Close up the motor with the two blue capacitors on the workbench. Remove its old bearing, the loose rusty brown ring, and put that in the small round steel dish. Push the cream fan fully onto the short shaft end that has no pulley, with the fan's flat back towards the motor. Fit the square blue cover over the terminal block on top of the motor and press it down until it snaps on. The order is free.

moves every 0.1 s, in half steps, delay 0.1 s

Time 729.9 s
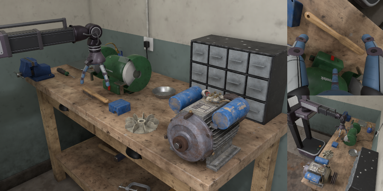C524 R438624586500600500434500575142t500418647i571541647m429541647e417562573

hold
R502500493499494498500t500506500i495497500m505497500
R504500482495482496500t500512500i490494500m510494500
R509500460488462494500t500511500i490494500m510494500
R515498438481438492500t500509499i491495499m509495499
R522496417474418490500t500506500i491495500m509495500
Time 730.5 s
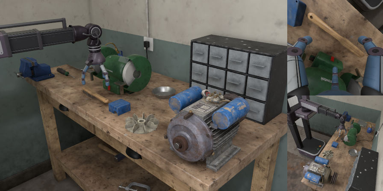C524 R439624584502600498428503569126t500429647i561535647m439535647e417562572

R525492405470404490500t500505500i496498500m504498500
R526490404467400493500t500506500i496498500m504498500
R525488412464400495500t500499500i494496500m506496500
R523488429468412497500t500513501i476486498m524486498
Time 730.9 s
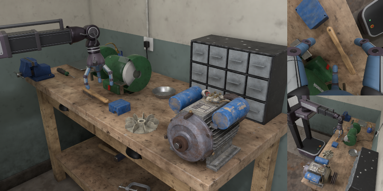C524 R442623570510599486405514529110t500437647i554531647m446531647e415562566

R520488447472430499500t500501500i499500500m501500500
R514492466480452500500t500508500i495497500m505497500
Rt500497499i511507500m489507500
hold
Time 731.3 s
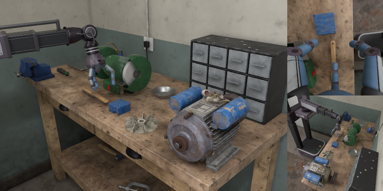C524 R446621560519596477402516486091t500442647i545526647m456526647e413562562

hold
hold
R500500500
Ri501500500m499500500
R509500498
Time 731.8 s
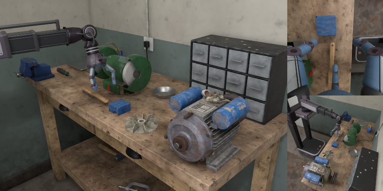C524 R446621559520595476403515481103t500440647i551530647m449530647e412562562

R524500494
R549500488
R575500480
R583500476
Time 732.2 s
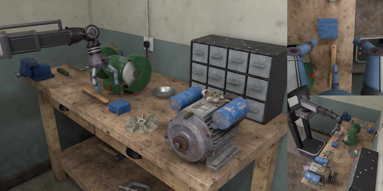C524 R450621558520595476403515481103t500441647i552530647m448530647e415562562

R577500476
R555500483
hold
hold
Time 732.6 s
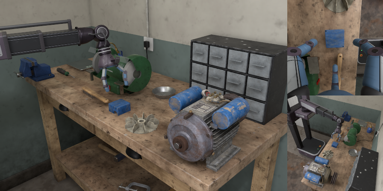C524 R461621555519595476403515481103t500441647i552530647m448530647e426562559

hold
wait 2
R500506500
R500518500e500518500
R500536500e502536499
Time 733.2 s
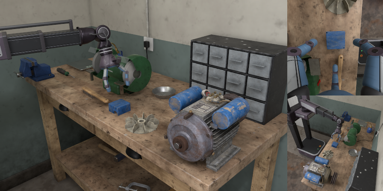C524 R462621555520595476403515481103t500441647i552530647m448530647e428562559

R500556500e503550498
R500572500e504558495
R500576500e504562495
R500576500e505564496
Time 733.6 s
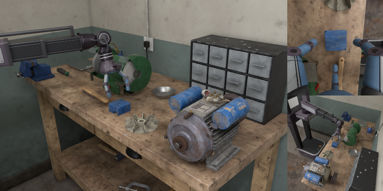C524 R462629555519595477403515481103t500441647i552530647m448530647e428569559

R500574500e502564499
R500566500e498564501
R500550500e497552502
hold
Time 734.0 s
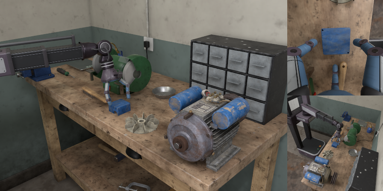C524 R462639555519595477403515481103t500441647i552530647m448530647e428579559

hold
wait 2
Rt500503500i498499500m502499500
Rt500509500i493496500m507496500
Rt500512500i490494500m510494500
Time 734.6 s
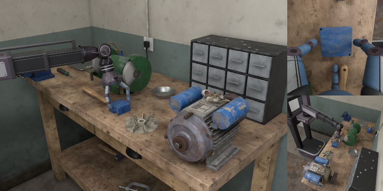C524 R462641555520595476403515481103t500441647i552530647m448530647e428583559

Ri490494500m510494500
Rt500494500i502501500m510494500
Rm510494500
Rm510494500
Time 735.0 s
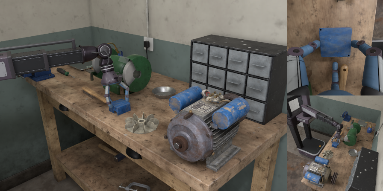C524 R462641555520595476403515481085t500448647i545527647m460523647e428583559

Rm510494500
Rt500499500m511494500
Rt500506500i495497500m504498499
Rt500515499i483490498m511494495
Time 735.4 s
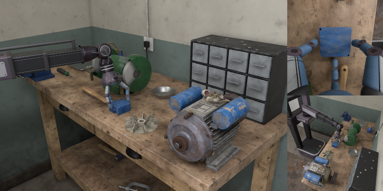C524 R462641555520595476403515481081t500442647i548528647m472516647e428583559

Rt500505500i497498500m503498500
Rt500503500i497497500m502499500
Rt500511499i489490499m508495498
Rt500519497i477484495m518490491
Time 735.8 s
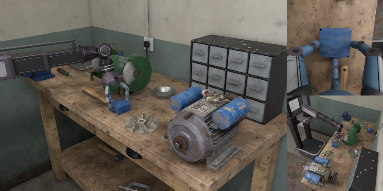C524 R462641555520595476403515481070t500448647i544527647m478513645e428583559

Rt500522497i474482494m519489490
Ri476480494m513493493
Rt500520497
Ri477479494
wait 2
R500498500i478478494m512494494
R500490500e500490500
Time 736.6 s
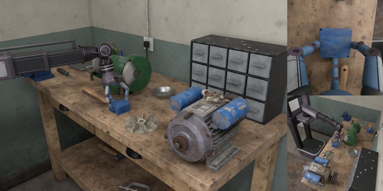C524 R462641555520595476403515481062t500450646i541527646m485509643e428583559

R500480500i478477493e500480500
R500466500e500466500
R500452500e500454500
R500438500i479477493m511495494e498444501
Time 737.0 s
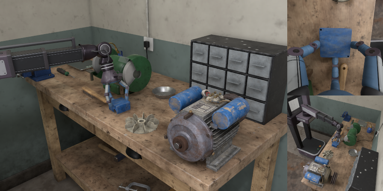C524 R462639555520595476403515481062t500450646i542527646m485509643e428581559

R500428500e495438504
R500424500e496438505
R500422500e495436504
R500424500e498436501
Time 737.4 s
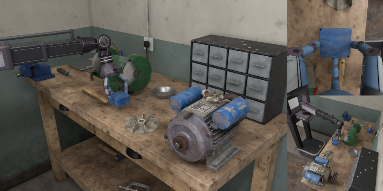C524 R462630555520595475403516481062t500450646i543526646m486509642e427571559

R500426500i479476493m510495495e500436500
R500424500e498436501
R500424500e498436501
R500424500e500436500
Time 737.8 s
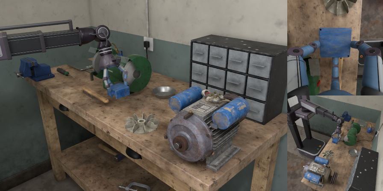C524 R462620555521595475403516481062t500450646i543526646m486509642e427561560

R500426500e500436500
R500426500m508496496e500436500
R500424500e500436500
R500426500e500436500
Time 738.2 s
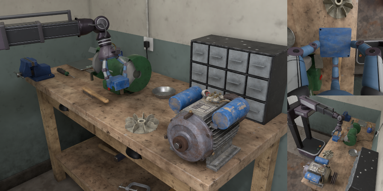C524 R462610555521595475403516481062t500450646i543526646m486509642e427551560

R500426500e500436500
R500426500e500436500
R500426500e500436500
R500426500e500436500
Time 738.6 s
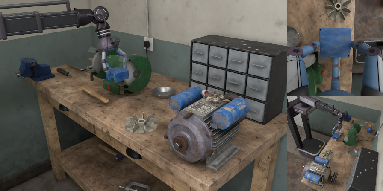C524 R462600555521595475403516481062t500450646i543526646m486509642e427541560

R500428500i479476493m507497497e500436500
R500432500e502436499
R500442500e504442495
R500456500e502456496
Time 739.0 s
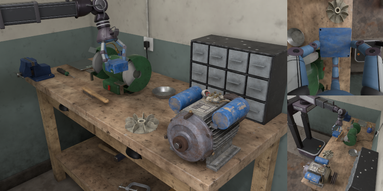C524 R462590555520595475403516481062t500450646i543526646m486509643e427531559

hold
hold
hold
Ri479475493m506497497
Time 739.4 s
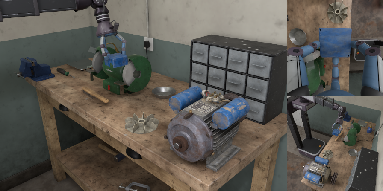C524 R462584555520595476403515481062t500450646i543526646m486509643e428526559

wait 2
R508500491504512499500
R520502480508528497500
R541504458515554496500m505497498
R559506439521578494500
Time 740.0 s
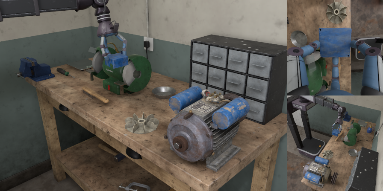C524 R464584553519595477402516489062t500449646i544525646m486509643e429526558

R573508421525596493500
R579508409525608493500
R581508402525614493500
R580508398524616494500
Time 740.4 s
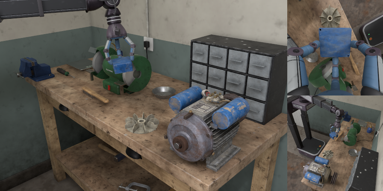C524 R474586541511598482410518539062t500449646i543525646m486509643e441526547

R579506393522618496500
R577506390522618496500m504498498
R574504387520618497500
R570504385519618498500
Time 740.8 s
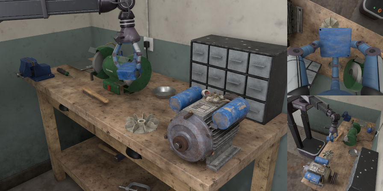C524 R486587525505599489451512586063t500449646i543525646m486509643e457526530

R568502382518618501500
R565500379518618504500
R563500375518618504500
R560498372518618507500
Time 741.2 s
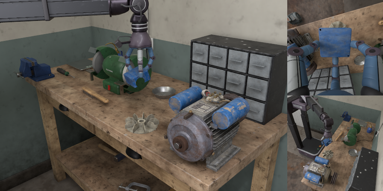C524 R496587507500600498511502599063t500449646i543525646m486509643e470526510

R558498369516618508500
R554498367516618511500
R550496365517616512500
R547496362518616514500m503498499
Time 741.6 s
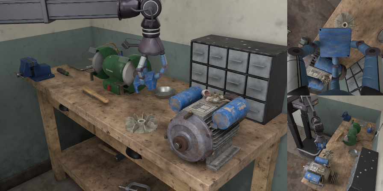C524 R505587488498600508567495574063t500449646i543525646m486509643e480526487

R543494360518616517500
R541494357516614518500
R537492355518614519500
R531490354519612521500
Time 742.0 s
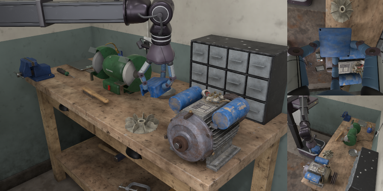C524 R512586467498598519598498521063t500449646i543525646m485509643e488526463

R528488357519610521500
R523488363517602522500
R519490387516584521500
R512492415512562516500
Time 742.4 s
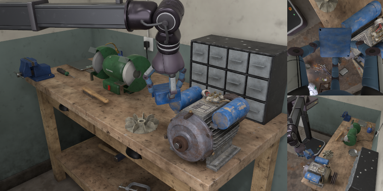C524 R516584445501596529593509465063t500449646i543525646m485509644e491526438

R506496449507538509500
R503498475504520505500
hold
R500500497
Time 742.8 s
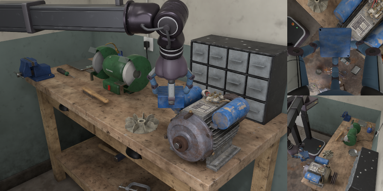C524 R517584437503594533583516446063t500449646i543525646m485509644e492526425

hold
hold
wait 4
R514502512498508501500
R531502524498518501500
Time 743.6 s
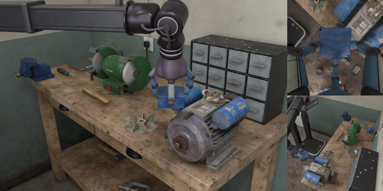C524 R517584436503594533582516446063t500449646i543525646m485509644e492526425

R562504548497536502500
R588504568494550502500
R609504588494564502500t501520497i479476493m502497499
R617502599496570501500
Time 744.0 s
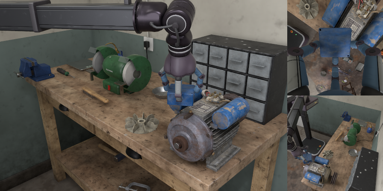C524 R527584443507595530571516431063t500449646i543526646m485509644e497526431

R616500605499570498500
R611498604502568496500
R590496587502556496500
R567496567505542496500
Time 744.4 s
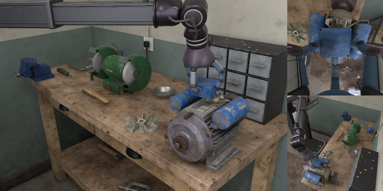C524 R545584459518595524541515410063t500449646i543526646m485509644e508526447

R540496542503526498500
hold
hold
hold
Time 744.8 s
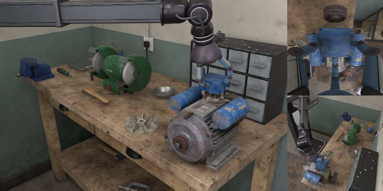C524 R552584465522595523528516405063t500449646i543526646m485509644e513526456

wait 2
R500504500
R500518500e500518500
R500536500e500536500
R500552500e501550502
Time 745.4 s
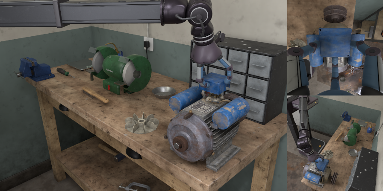C524 R552585465523595523528516405063t500449646i543526646m485509644e513526456

R500558500e500558500
R500552500e500554500
R500536500t501521496m503498498e500536500
hold
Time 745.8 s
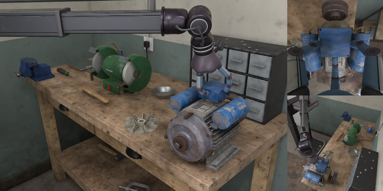C524 R552593465522595523528516405063t500449646i543526646m485509644e514534456

hold
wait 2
Rt501512498i486485497m502499499
Rt500502500i498497500m501500500
R498500501502500499500t500499500i501500500m499500500
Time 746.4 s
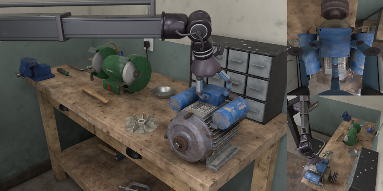C524 R552595465523595523528516405063t500449646i543526646m485509643e514537456

R498498501t500499500i501501500m498501500
Rt500499500i501500500
R499496498503500498500t500498500i502500500m497502500
R498494497505500494500t500493500i506503500m489506502
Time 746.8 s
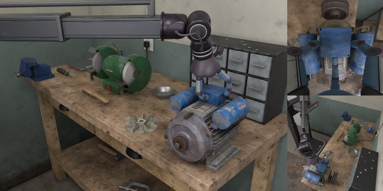C524 R552595465523595523528516405067t500447646i546527646m484510643e513537456

R496488495511500489500t500488500i512506500m478512503
R494478495518500481500t500491500i509505500m474515503
R491468492526498475500t500507500i496497500m497502502
R491458492531498468500t500516500i490494500m510494500
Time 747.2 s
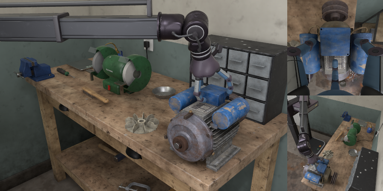C524 R551593465527592528529520406096t500436646i555532647m465520646e510537453

R494450492533500467500t500517500i490494500m511494500
R503458500528500474500t500512500i490494500m510494499
R511472507t500511500i490494500m510494500
R519488518t500511500i490494500m511494500
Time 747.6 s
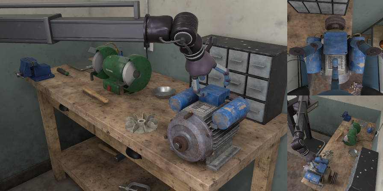C524 R551587465541581541533529410069t500454647i544526647m473516647e501537445

R527498525502500499500t500512500i490494500m511494500
R529504531498500501500t500512500i489494500m505497500
R529506531495500504500t500512500i489494500m505497500
R526508528495500504500t500512500i489494500m504498500
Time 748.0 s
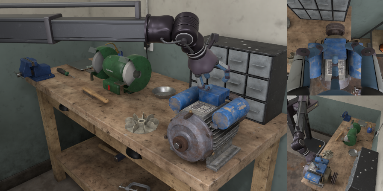C524 R554585468543579544534531411041t500469647i532518647m485509647e504537447

R524510524495500504500t500512500i489494500
R518508519496500505500t500508500i489494500
R514508515496500505500t500505500i489494500
Rt500504498i495497497m505497497
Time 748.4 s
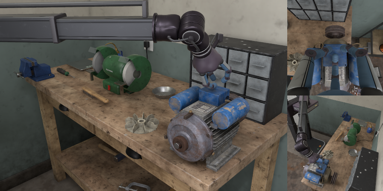C524 R558587472542581542533529410019t500483647i519511647m488507647e508537451

Rt500514494i485491491m516490490
Rt500501500i498498499m501499499
Rt500505497i491494496m506496496
Rt500499501i499500501m499500501
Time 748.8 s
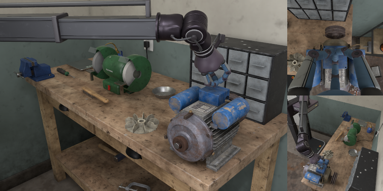C524 R559587473540582541533529410000t500491644i509505643m495503643e510537453

Rt500497502i503502503m494503503
Rm494504503
Rt500497501
hold
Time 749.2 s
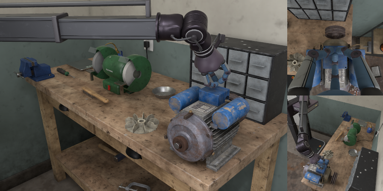C524 R559587473540582541533529410007t500488646i510506646m491505646e510537453

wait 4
R500502500
R500504500
R500506500
R500508500
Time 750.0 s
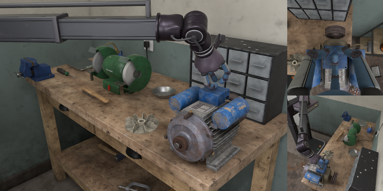C524 R559588473540582541533529410010t500486646i511506646m489507646e510537453

R500508500
R500510500
R500510500
R500512500
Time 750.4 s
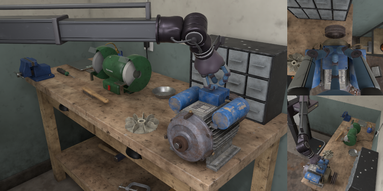C524 R559589472540582541533529410010t500486646i511506646m489507646e510538452

R501514502
R501514502
R502516503m495502502
R505518504m493504504
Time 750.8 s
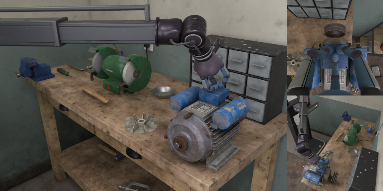C524 R558590472540582541533529410006t500486646i511506646m494504643e510540452

R506518505m490505505
R509518508m486507507
R506504505500500500500m482509509e500498503
Ri498502500m479511509
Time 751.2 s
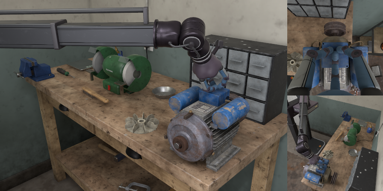C524 R558592471541582541532529410003t500486646i513505646m500501641e510542452

Rm477512510
Rt500501501m475513511
R508504504m472514511
R507502502503500498500i497502500m470514510
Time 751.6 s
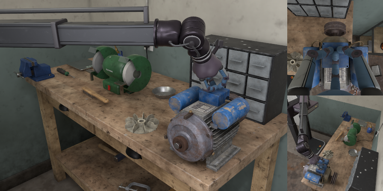C524 R558591471540582540532528410004t500487646i513506647m499502642e509542452

R501488494513500490500m468515510
R492472486521498481500m467515510
R480464475522492476500i499500500m466516510
R465458459518484471500t500498499i503500500m465516507
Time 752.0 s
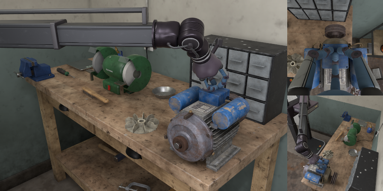C524 R558590471544578545534531412008t500487647i510508647m492505646e508542450

R447446435512474460500t500492499i508503500m465518503
R429434416511466446500t500487500i512506500m467518499
R416418401509460433500t500483500i515508500m470518495
R405404397507460424500t500483500i516509500m491507495
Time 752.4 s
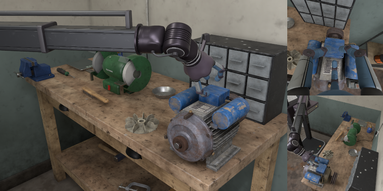C524 R550581462552564556552528419047t500477647i519512646m456523650e497542437

R402396399503462416500t500483500i516509500m507498498
R401392402500468412500m513494500
R401390402496474410500m511495500
R401388402493482409500
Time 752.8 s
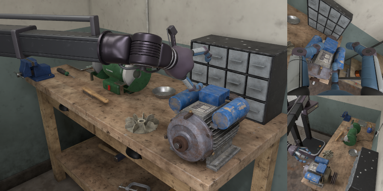C524 R535565447562538568574501432071t500458647i536521647m458524647e477542417

R401390405491488411500
R407398413491494416500
R424416428492498431500
R441438447492500448500
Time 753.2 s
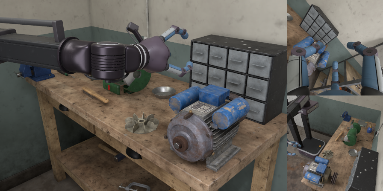C524 R521548432569511572570464438070t500457647i537522647m462522646e459542403

R465462469495502468500
hold
hold
hold
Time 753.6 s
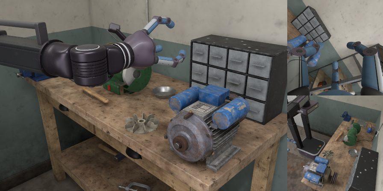C524 R515542427570501571562451439070t500457647i537522647m462522646e451542397

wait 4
R500504500
R500512500e500512500
R500522500e500522500
R500532500e500532500
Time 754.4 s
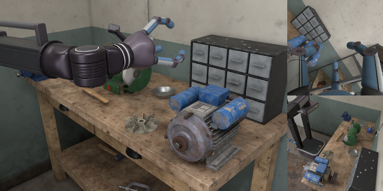C524 R515543427571500571562451439070t500457647i537522647m462522646e451542397

R500542500e500542500
R500552500e500550500
R500562500e500558500
R500570500e500562500
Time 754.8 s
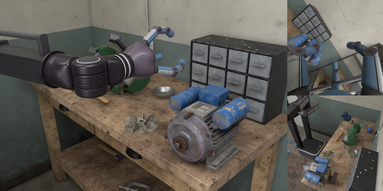C524 R515549427571500571562451439070t500457647i537522647m462522646e451548397

R498576501e500562500
R498576501e500564500
R500572500e500564500
R501570502e502564499
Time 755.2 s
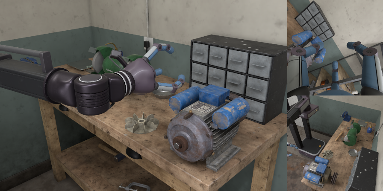C524 R515560427571502571562451439070t500457647i537522647m462522646e450557397

R501568502e502564499
R500568500e502564499
R500568500e502564499
R500568500e502564499
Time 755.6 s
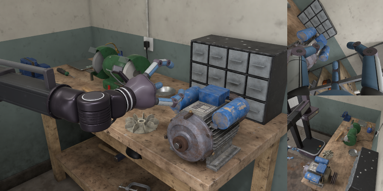C524 R515570427571502571562451439070t500457647i537522647m462522646e451567397

R500568500e502564499
R500568500e502564499
R500570500e502564499
R500570500e502564499
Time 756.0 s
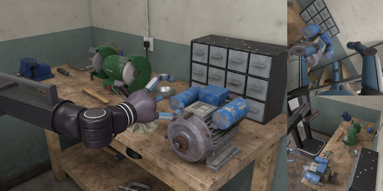C524 R515580427571502571562451439070t500457647i537522647m462522646e451577397

R500570500e500564500
R500570500e500564500
R500568500e500564500
R500568500e500564500
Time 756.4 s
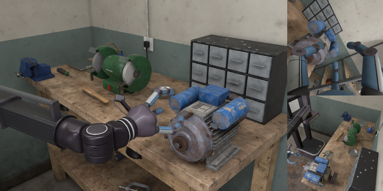C524 R515590427571502571562451439070t500457647i537522647m462522646e451587397

R500568500e500564500
R500570500e500564500
R500568500e500564500
R500568500e500564500
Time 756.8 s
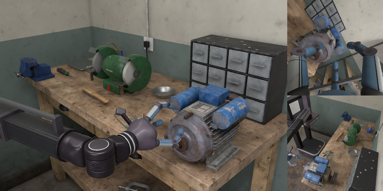C524 R515600427571502571562451439070t500457647i537522647m462522646e451597397

R500568500e500564500
R500570500e500564500
R500568500e500564500
R500568500e500564500
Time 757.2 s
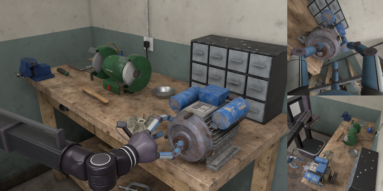C524 R515610427571502571562451439070t500457647i537522647m462522646e451607397

R498566501e500564500
R498562501e500564500
R500556500e500562500
R501546502e502552499
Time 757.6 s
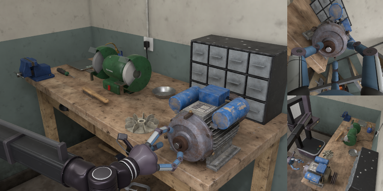C524 R515620427571501571562451439070t500457647i537522647m462522646e450617397

R501534502e502538499
R500522500e502522499
R500510500
hold
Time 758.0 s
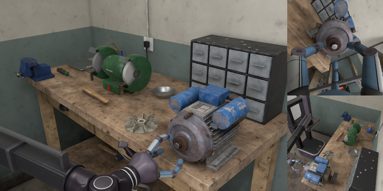C524 R515625427571500571562451439070t500457647i537522647m462522646e451624397

hold
hold
R510500513499498498500
R521500524499496498500
R533500535
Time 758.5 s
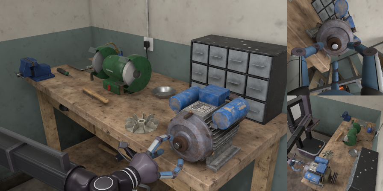C524 R515625428570500571562450439070t500457647i537522647m462522646e451625397

R536500540t500503500i498498500m502499500
R534500537i497498500m503498500
R530500532t500507499i492495499m508495499
R522500526t500504500i497498500m503498500
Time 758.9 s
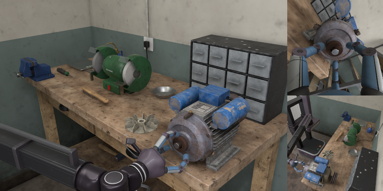C524 R521625433569500572562450440065t500460647i535520647m464521646e456625401

R515500516t500501500i499500500
Rt500505499i494497499m506497499
Rt500501500i499500500m501499500
R501500502t500504499i495497499m505497499
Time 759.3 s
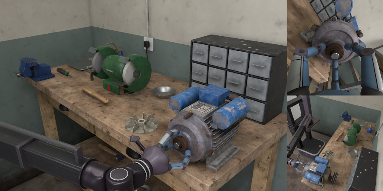C524 R523625436569500572562450440053t500465646i530517646m470517646e459625404

Rt500500501i500500501m500500501
Rt500503501i497498501m503499501
Rt500503501i497498501m503499501
Rt500505500i496497500m504498500
Rt500502499i497498499m503498499
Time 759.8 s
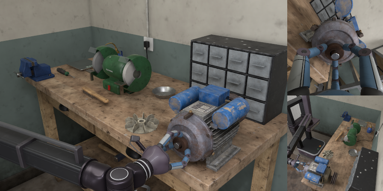C524 R523625436569500572562450440047t500468647i527516647m472516647e459625404

Rt500507497i491495496m509494496
Rt500512496i485492494m515491494
Rt500513496i484491493m517490493
R499500498
R495500494
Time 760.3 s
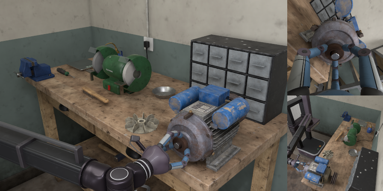C524 R523625436569500572562450440044t500470646i525515646m473516646e459625404

R489500489
R481500479
R474500472
R467500465
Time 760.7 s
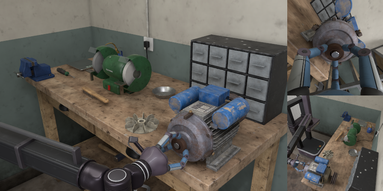C524 R521625434569500572562450440044t500470646i525515646m473516646e458625403

R465500464
R467500465
R471500469
R478500479
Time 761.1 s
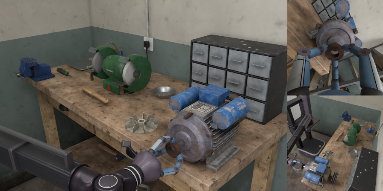C524 R516625429569500572562450440044t500470646i525514646m473515646e453625399

R486500488
R492500493
R498500497500500500500
hold
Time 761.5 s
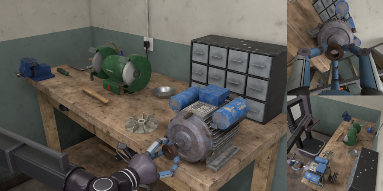C524 R514625427569500572562450440044t500470646i525514646m473515646e451625396

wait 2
R500494500e500494500
R500484500e500484500
R500470500e500470500
R500456500e500456500
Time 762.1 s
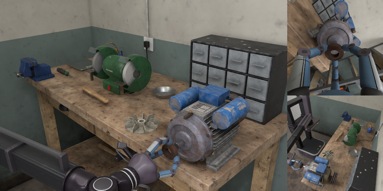C524 R514624427569500572562450440044t500470646i525514646m473515646e451624396

R500442500e500448500
R500430500e500440500
R500424500e500438500
R500424500e500436500
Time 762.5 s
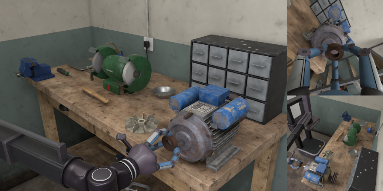C524 R514616427569500572562450440044t500470646i525514646m473515646e451617396

R498428501e500436500
R498428501e500436500
R498430501e500436500
R500432500i485493495e500436500
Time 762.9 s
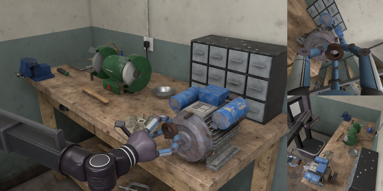C524 R514605427569499572562450439044t500470646i525514646m473515646e451607396

R500432500e502436499
R500430500e502436499
R500432500e500436500
R500430500e500436500
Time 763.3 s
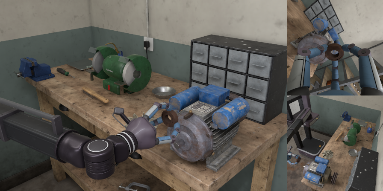C524 R514595427569499572562450440044t500470646i525515646m473515646e451597396

R500432500e500436500
R500430500e500436500
R500432500e500436500
R500432500e500436500
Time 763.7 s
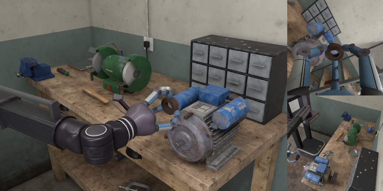C524 R514585427569499572562450440044t500470646i525515646m473515646e451587396

R500436500e500436500
R500444500e500436500
R500456500e500450500
R500470500e500466500
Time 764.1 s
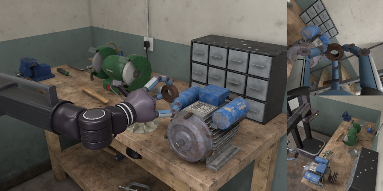C524 R514576427569500572562450440044t500470646i525515646m473515646e451577396

hold
hold
hold
hold
R498506520501496504500
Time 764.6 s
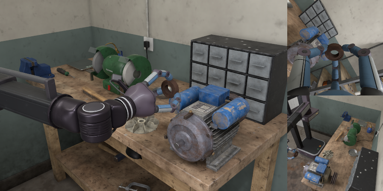C524 R514573427569500572562450440044t500470646i525515646m473515646e451573396

R496514541503490513500
R492528582504482525500
R490540614504474538500i486492494m517492494
R486552642504470548500
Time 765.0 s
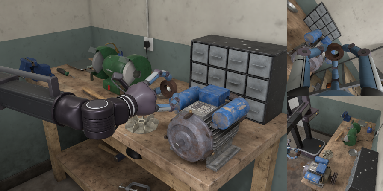C524 R513576434565504576569456443044t500470646i525515646m473515646e452573399

R486558655503468556500
R485564663499468561500
R486568665497470565500
R486570665491474567500
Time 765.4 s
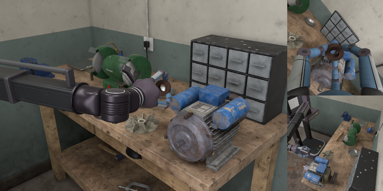C524 R511585458548520586587479456044t500470646i525515646m473516646e458573414

R488572664487476568500
R492574663483480569500
R497576662477484568500
R501578664471490568500
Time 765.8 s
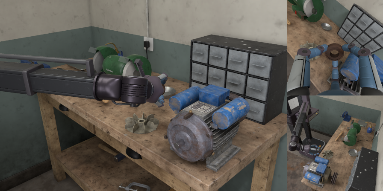C524 R509597483526538589594511468044t500470646i525515646m473516646e468573434

R505576663467494566500
R509576665462498562500
R515574666459502557500
R520574666452506552500
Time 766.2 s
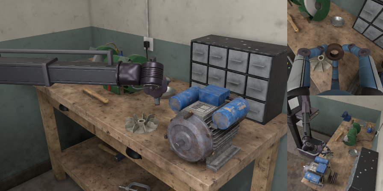C524 R509609508506559581587537467044t500470646i525515646m473516646e480573459

R524572668450510546500
R527568669448514540500
R530564672446516534500
R531558674442518527500
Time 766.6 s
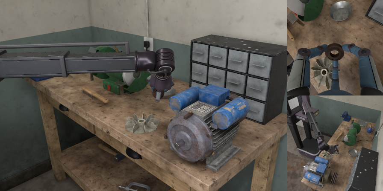C524 R513621533492577563574547451044t500470646i525515646m473516646e491573491

R530554676442520520500
R529548678441522513500
R526542680442522507500
R522534678444524500500i485492494m516490493
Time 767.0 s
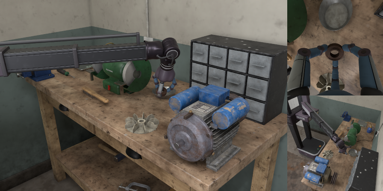C524 R518630559488592538562537431044t500470646i525515646m473516646e500573527

R517526669449522496500
R511516641459520493500
R506510606469516493500
R502504564482510493500
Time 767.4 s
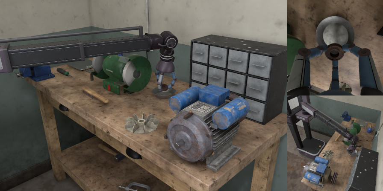C524 R521634584492599514554516417044t500470646i525515646m473516646e502573564

R500502533
hold
hold
hold
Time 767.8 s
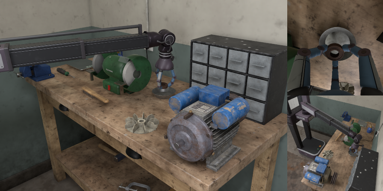C524 R521634589494600508552510415044t500470646i525515646m473516646e501573576

R500500500
hold
R502500499
R503500498498500501500
R505500496
R506500495
R506500495
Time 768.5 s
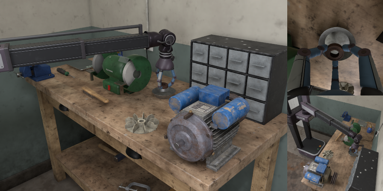C524 R521634589494600508552510415044t500470646i525515646m473516646e502573576

hold
hold
hold
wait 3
R500510500e502512499
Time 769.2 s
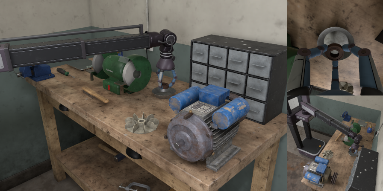C524 R522634589494600507552510415044t500470646i525515646m473516646e502573575

R500526500e502528499
R500544500i484493494e502544499
R500556500e502554499
R500554500e502556499
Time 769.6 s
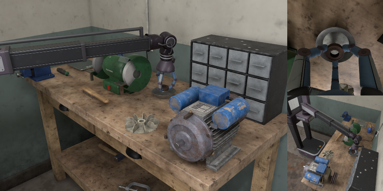C524 R522638589494600508552510415044t500470646i525515646m473516646e502576575

R500540500e502542499
hold
hold
hold
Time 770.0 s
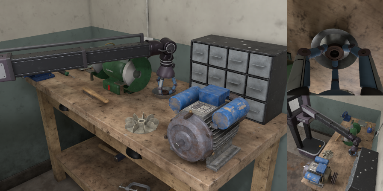C524 R522644589494600508552510415044t500470646i525515646m473516646e502583575

hold
Rt500508497i489494496m512493496
Rt500502499i497498499m504498499
Rt500499500i501500500m499500500
Rt500499500i501501500m499501500
Rt500499500i501501500m499501500
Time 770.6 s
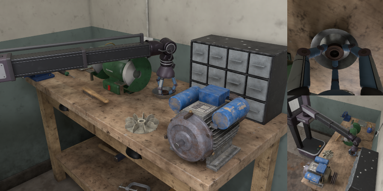C524 R522644589494600508552510415046t500469646i526515646m472516647e502583575

Rt500498500i502501500m498501500
Rt500497500i502502500m497501500
Ri502502500m497502500
Ri503502500
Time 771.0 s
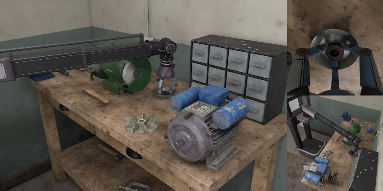C524 R522644589494600508552510415050t500467646i527517646m470517647e502583575

Rm498501500
hold
Rm497501500
Ri503501500
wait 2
R500498500
R500488500e502488499
R500472500e502472499
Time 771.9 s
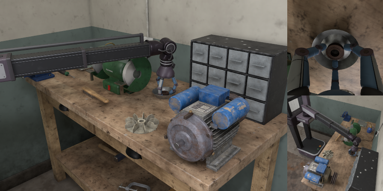C524 R522644589494600507552510415054t500465646i529518646m469518646e502583575

R500454500m499501500e502456499
R500444500m502499500e502444499
R500448500t500499500m502499500e502448499
R500464500e502464499
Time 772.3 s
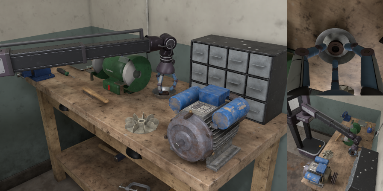C524 R522638589494600507551510415056t500465646i531518646m468519646e502578575

hold
hold
hold
hold
R495500484500494500500t500499500i501500500m499501500
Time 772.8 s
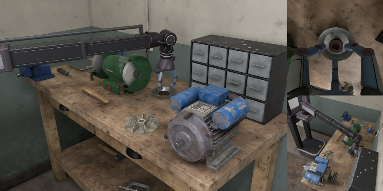C524 R522635588494600508552510415055t500464646i531518646m469518646e502573575

R491500462500486500500
R481500426500474497500
R474500394501462494500
R462500370501452494500
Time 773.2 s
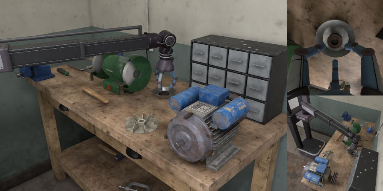C524 R520635582494600507558509419057t500463646i531518646m468519646e501573571

R457500353499444493500
R451500346498442494500
R447500344498440494500
R444500346498440494500
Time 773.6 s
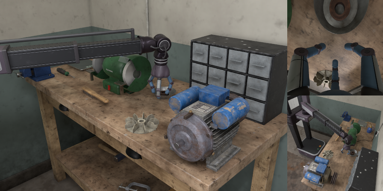C524 R514635560496600505579507439057t500463646i532518646m468519646e494573553

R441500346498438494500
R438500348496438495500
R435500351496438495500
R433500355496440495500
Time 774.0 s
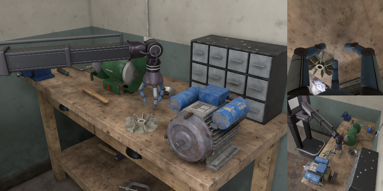C524 R505635536497600503595504468057t500463646i532518646m468519646e483573533

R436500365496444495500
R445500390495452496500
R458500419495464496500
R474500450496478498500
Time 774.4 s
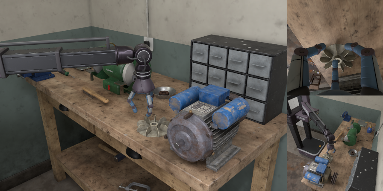C524 R495635516499600501600501496057t500463646i532518646m468519646e472573515

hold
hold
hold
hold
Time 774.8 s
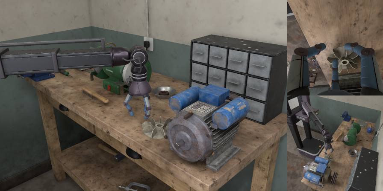C524 R493635512500600499600500503057t500463646i532518646m468519646e468573510

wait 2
R517500492
R538500481
R571500460500498500500
R594500448
R594500448
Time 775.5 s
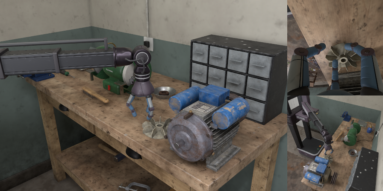C524 R497635509500600499600500503057t500463646i532518646m468519646e472573508

R578500454
R550500469
hold
hold
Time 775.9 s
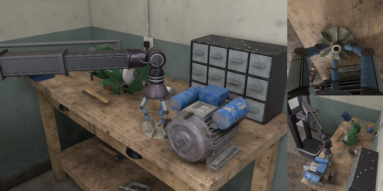C524 R510635502500600500600500504057t500463646i532518646m468519646e485573502

R503500498
hold
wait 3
R500504500
R500518500e500518500
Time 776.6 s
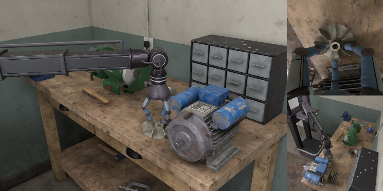C524 R511635501500600499600500504057t500463646i532518646m468519646e486573501

R500536500e500536500
R500552500e500550500
R500556500e500556500
R500548500e500550500
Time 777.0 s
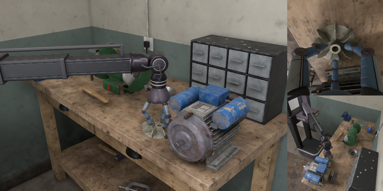C524 R511640501500600499600500504057t500463646i532518646m468519646e486577501

R500532500e500532500
hold
hold
hold
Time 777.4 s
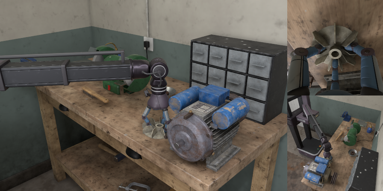C524 R511645501500600499600500504057t500463646i532518646m468519646e486584501

hold
Rt500505500i496497500m504497500
R502500499t500511500i491495500m509494500
R502500499500498500500t500512500i490494500m510494500
Rt500512500i490494500m510494500
Rt500510500i490494500m510494500
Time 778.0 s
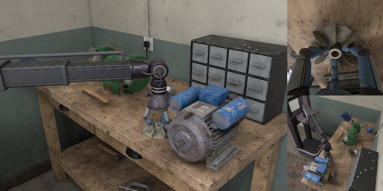C524 R511645501500600499600500504037t500475646i523513646m476513646e486584501

Rt500508496i490494495m511494495
Rt500519489i476486484m525486484
Rt500530480i464479470m536479470
Rt500530481i464480471m536479470
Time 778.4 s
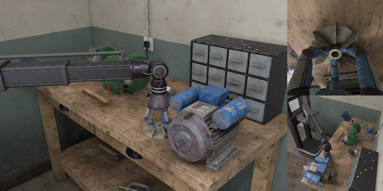C524 R511645501500600499600500505027t500479645i519510645m481511646e486584501

hold
hold
R500494500
R500482500e502482499
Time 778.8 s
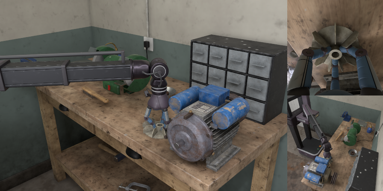C524 R511645501500600499600500505026t500480645i519511645m481511646e486584501

R500468500e502468499
R500458500e502460499
R500462500e502462499
hold
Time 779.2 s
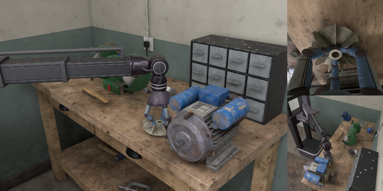C524 R511641501500600499600500505026t500480645i519511645m481511646e486580501

hold
hold
hold
R492500493507500502500
R483498485516500505500
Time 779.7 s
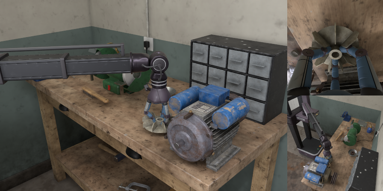C524 R511639501500600499600500505026t500480645i519511645m481511646e486577501

R468494472532500508500
R457486460547500512500
R446476453560500512500
R444462450567498509500t500528483i464481472m535477470
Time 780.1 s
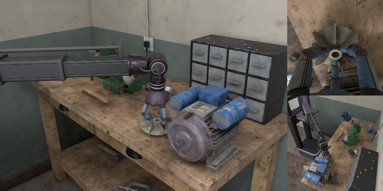C524 R507638498496599512600503505026t500480645i519511645m481512646e485577491

R445448449571498503500
R450436448573498499500
R459424443572498492500
R467414437571498488500
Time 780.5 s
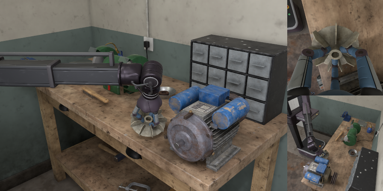C524 R499631492493588547600504507026t500480645i518511645m480511646e478577467

R476406430569500482500
R487400421567502476500
R500396412565506470500
R512394402559510465500i465480472m537479469
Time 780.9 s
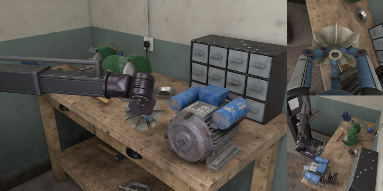C524 R495617482499566576600493507026t500480645i518511645m480511646e471577443

R525396392555516463500
R536398386551520461500
R545404379543524461500
R552408374539528462500
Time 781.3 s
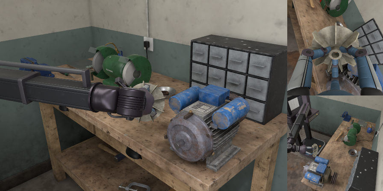C524 R498601467515539591596474495026t500480645i518511645m481511645e466577421

R560416368533532464500
R564422367529534465500
R565430369524534469500
R563438375522534473500
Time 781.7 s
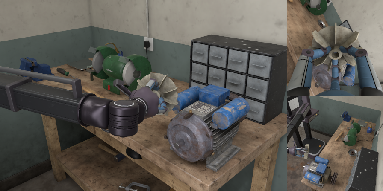C524 R507587447535516592587458475026t500480645i518511645m481511645e464577403

R552450394517528479500
R540464421512522486500
R525478450
R512488476504508495500
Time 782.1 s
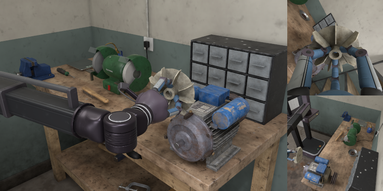C524 R516579430550502587576451457026t500480645i518511645m481511645e464577390

hold
hold
hold
hold
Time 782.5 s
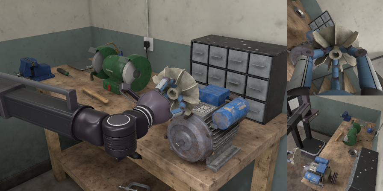C524 R517577427553500585573450454026t500480645i518511645m481511645e464577388

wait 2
R500506500e502506499
R500516500e502516499
R500530500e502530499
R500546500e502544499
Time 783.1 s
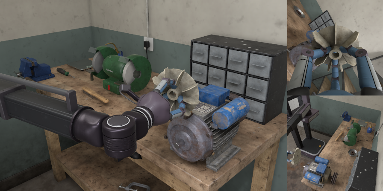C524 R517578427553500585573450454026t500480645i518511645m481511645e464578388

R500560500e502554499
R500572500e500560500
R500574500e500562500
R500574500e500564500
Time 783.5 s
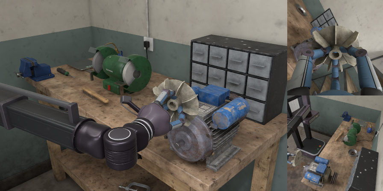C524 R517587427553501585574450454026t500480645i518511645m481511645e464585388

R501570502e500564500
R501572502e501564502
R501570502e500564500
R500568500e500564500
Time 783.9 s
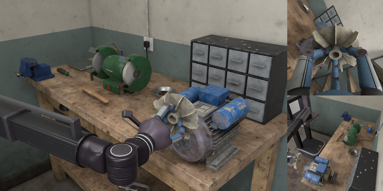C524 R518598427553502585574450455026t500480645i518511645m481511645e464595388

R500568500e500564500
R498566501e500564500
R498568501e500564500
R498570501e500564500
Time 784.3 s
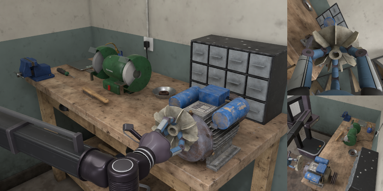C524 R518608427553502585574450455026t500480645i518511645m481511645e464605388

R500570500e502564499
R500570500e502564499
R500566500e502564499
R500560500t500527484i465480472m536478468e502564499
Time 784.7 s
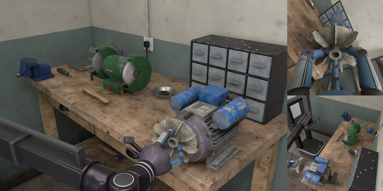C524 R518618427553502585574450455026t500480645i518511645m481511645e464615388

R500548500e502556499
R500532500e502540499
hold
R500506500
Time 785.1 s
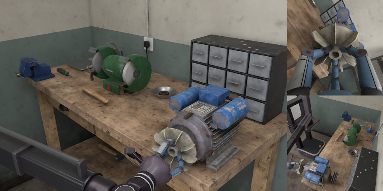C524 R518625427553500585573450454026t500480645i519510645m481511645e464624388

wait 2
R501500502
R502500506
R506500511
R507500512
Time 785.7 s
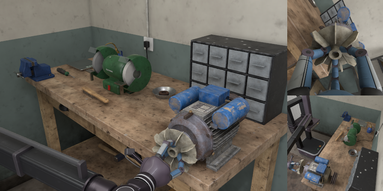C524 R518625427553500585573450454026t500480645i519510645m481511645e464625388

R510498513
R507498512
R505498514
R501500512
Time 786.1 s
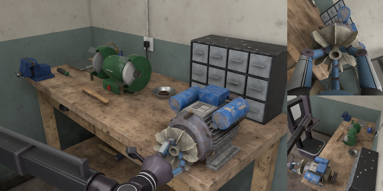C524 R519625429553500585573450454026t500480645i519510645m481511645e465625390

R499500511
R497500510
R497500510
R497500510
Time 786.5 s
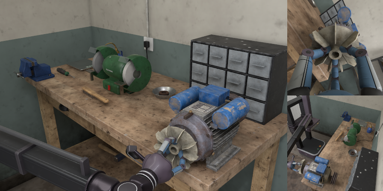C524 R519625430553500585573450454026t500480645i519510645m481511645e465625392

R496500508
R495500509500502500500
R494500512500506500500
R493500513500512500500
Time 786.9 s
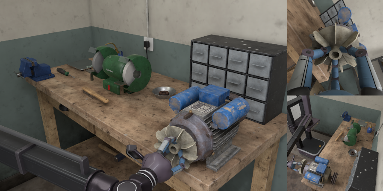C524 R519625431554500584573450453026t500480645i519511645m481511645e465625392

R493500513500516500500
R493500513500520500500
R494500512500520500500
R499500511500520500500
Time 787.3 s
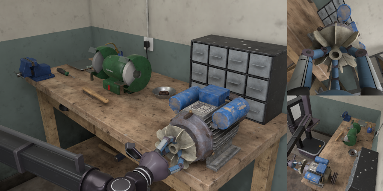C524 R519625432560500580569450448026t500480645i518511645m481511645e460625396

R500500510500516500500
R505500509500512500500
R508500507500508500500
R509500508
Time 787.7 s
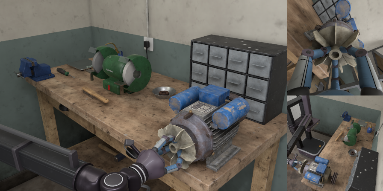C524 R519625432568500573563450441026t500480645i518511645m481511644e456625400

R510500510
R510500510
R511500511
R511500511
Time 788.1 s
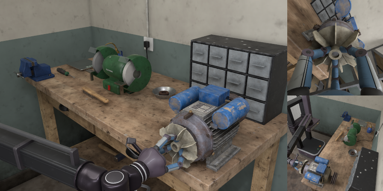C524 R521625434569500572562450440026t500480645i518511645m481511644e457625402

R511500511
R511500511
R511500511
R514500515m536479470
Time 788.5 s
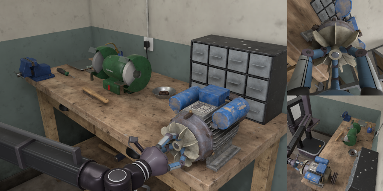C524 R522625435569500572562450440026t500479645i518510645m481511644e458625403

R515500516
R518502519
R521502524
R524502527t500530482m536480473
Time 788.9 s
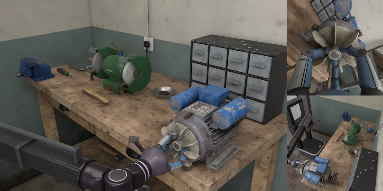C524 R522625435569500572562450440026t500479645i518510644m481510644e458625404

R528502529
R530502532
R533502535
R502502503500500500500
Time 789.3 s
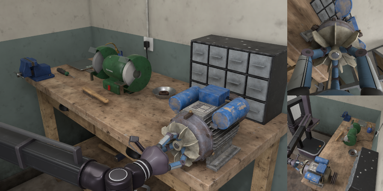C524 R522625436569500572563450440026t500479644i518510644m481511644e459625404

R502502503
hold
hold
hold
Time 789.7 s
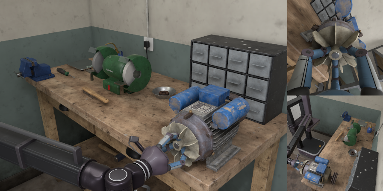C524 R522625436569500572563450440026t500480644i518511644m481511644e458625404

hold
Rt500519490i475485485m525485485
R502500503t500505498i493496497m507496497
Rt500499500i500500501m500500501
Rt500499500i501500500m499500500
R502500503t500498500i501500500m499500500
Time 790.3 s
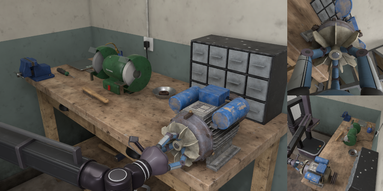C524 R522625435569500572562450440030t500478645i520512645m479512645e458625404

R502500503t500498500i502500500m499501500
R501500502t500493501i506503501m494503501
R500500500t500491501i508504501m492504501
R498500497t500493501i510505501m490505502
R495500494t500496501i510504502m490505502
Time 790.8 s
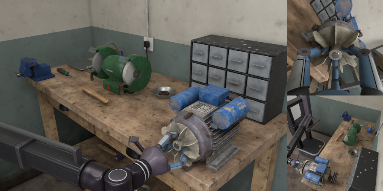C524 R522625435569500572563450440042t500470645i524515645m475515645e458625404

R490500487t500498501m492504502
R481500479i500500501m496502502
R470500468m502499500
R458500459t500495500i501501499m500500499
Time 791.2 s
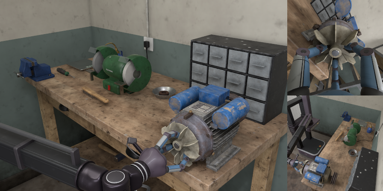C524 R520625433569500572562450440055t500467647i531517647m467519647e457625402

R447500448t500490500i507504500m495503499
R438500437t500485500i512507500m489506500
R431500427t500483500i515509500m486508500
R428500424t500485500i514508500m486508500
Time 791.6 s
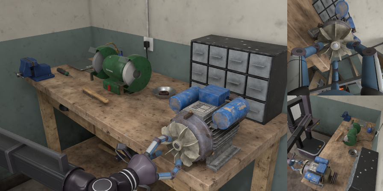C524 R512625425569500572563450440074t500455647i539522647m461522647e450625396

R430500426
R435500432
R447500445t500498500
R460500458
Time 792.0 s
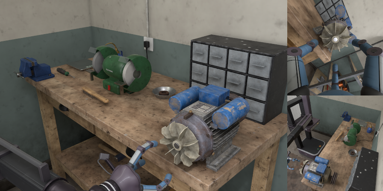C524 R502625414569500572563450440099t500443647i550528647m450529647e441625386

R474500472
R485500484
hold
hold
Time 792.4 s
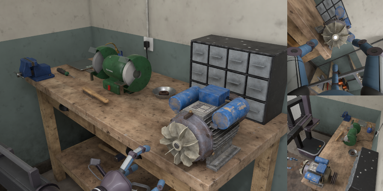C524 R497625409569500572563450440100t500442647i550529647m450529647e436625381

hold
hold
hold
hold
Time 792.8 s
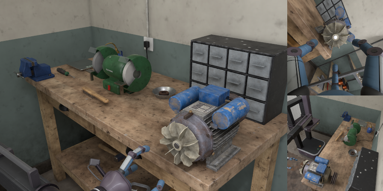C524 R497625409569500572563450440100t500442647i550529647m450529647e436625381

hold
hold
hold
hold
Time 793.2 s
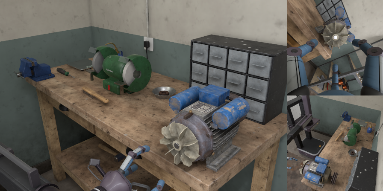C524 R497625409569500572563450440100t500442647i550529647m450529647e436625381

done
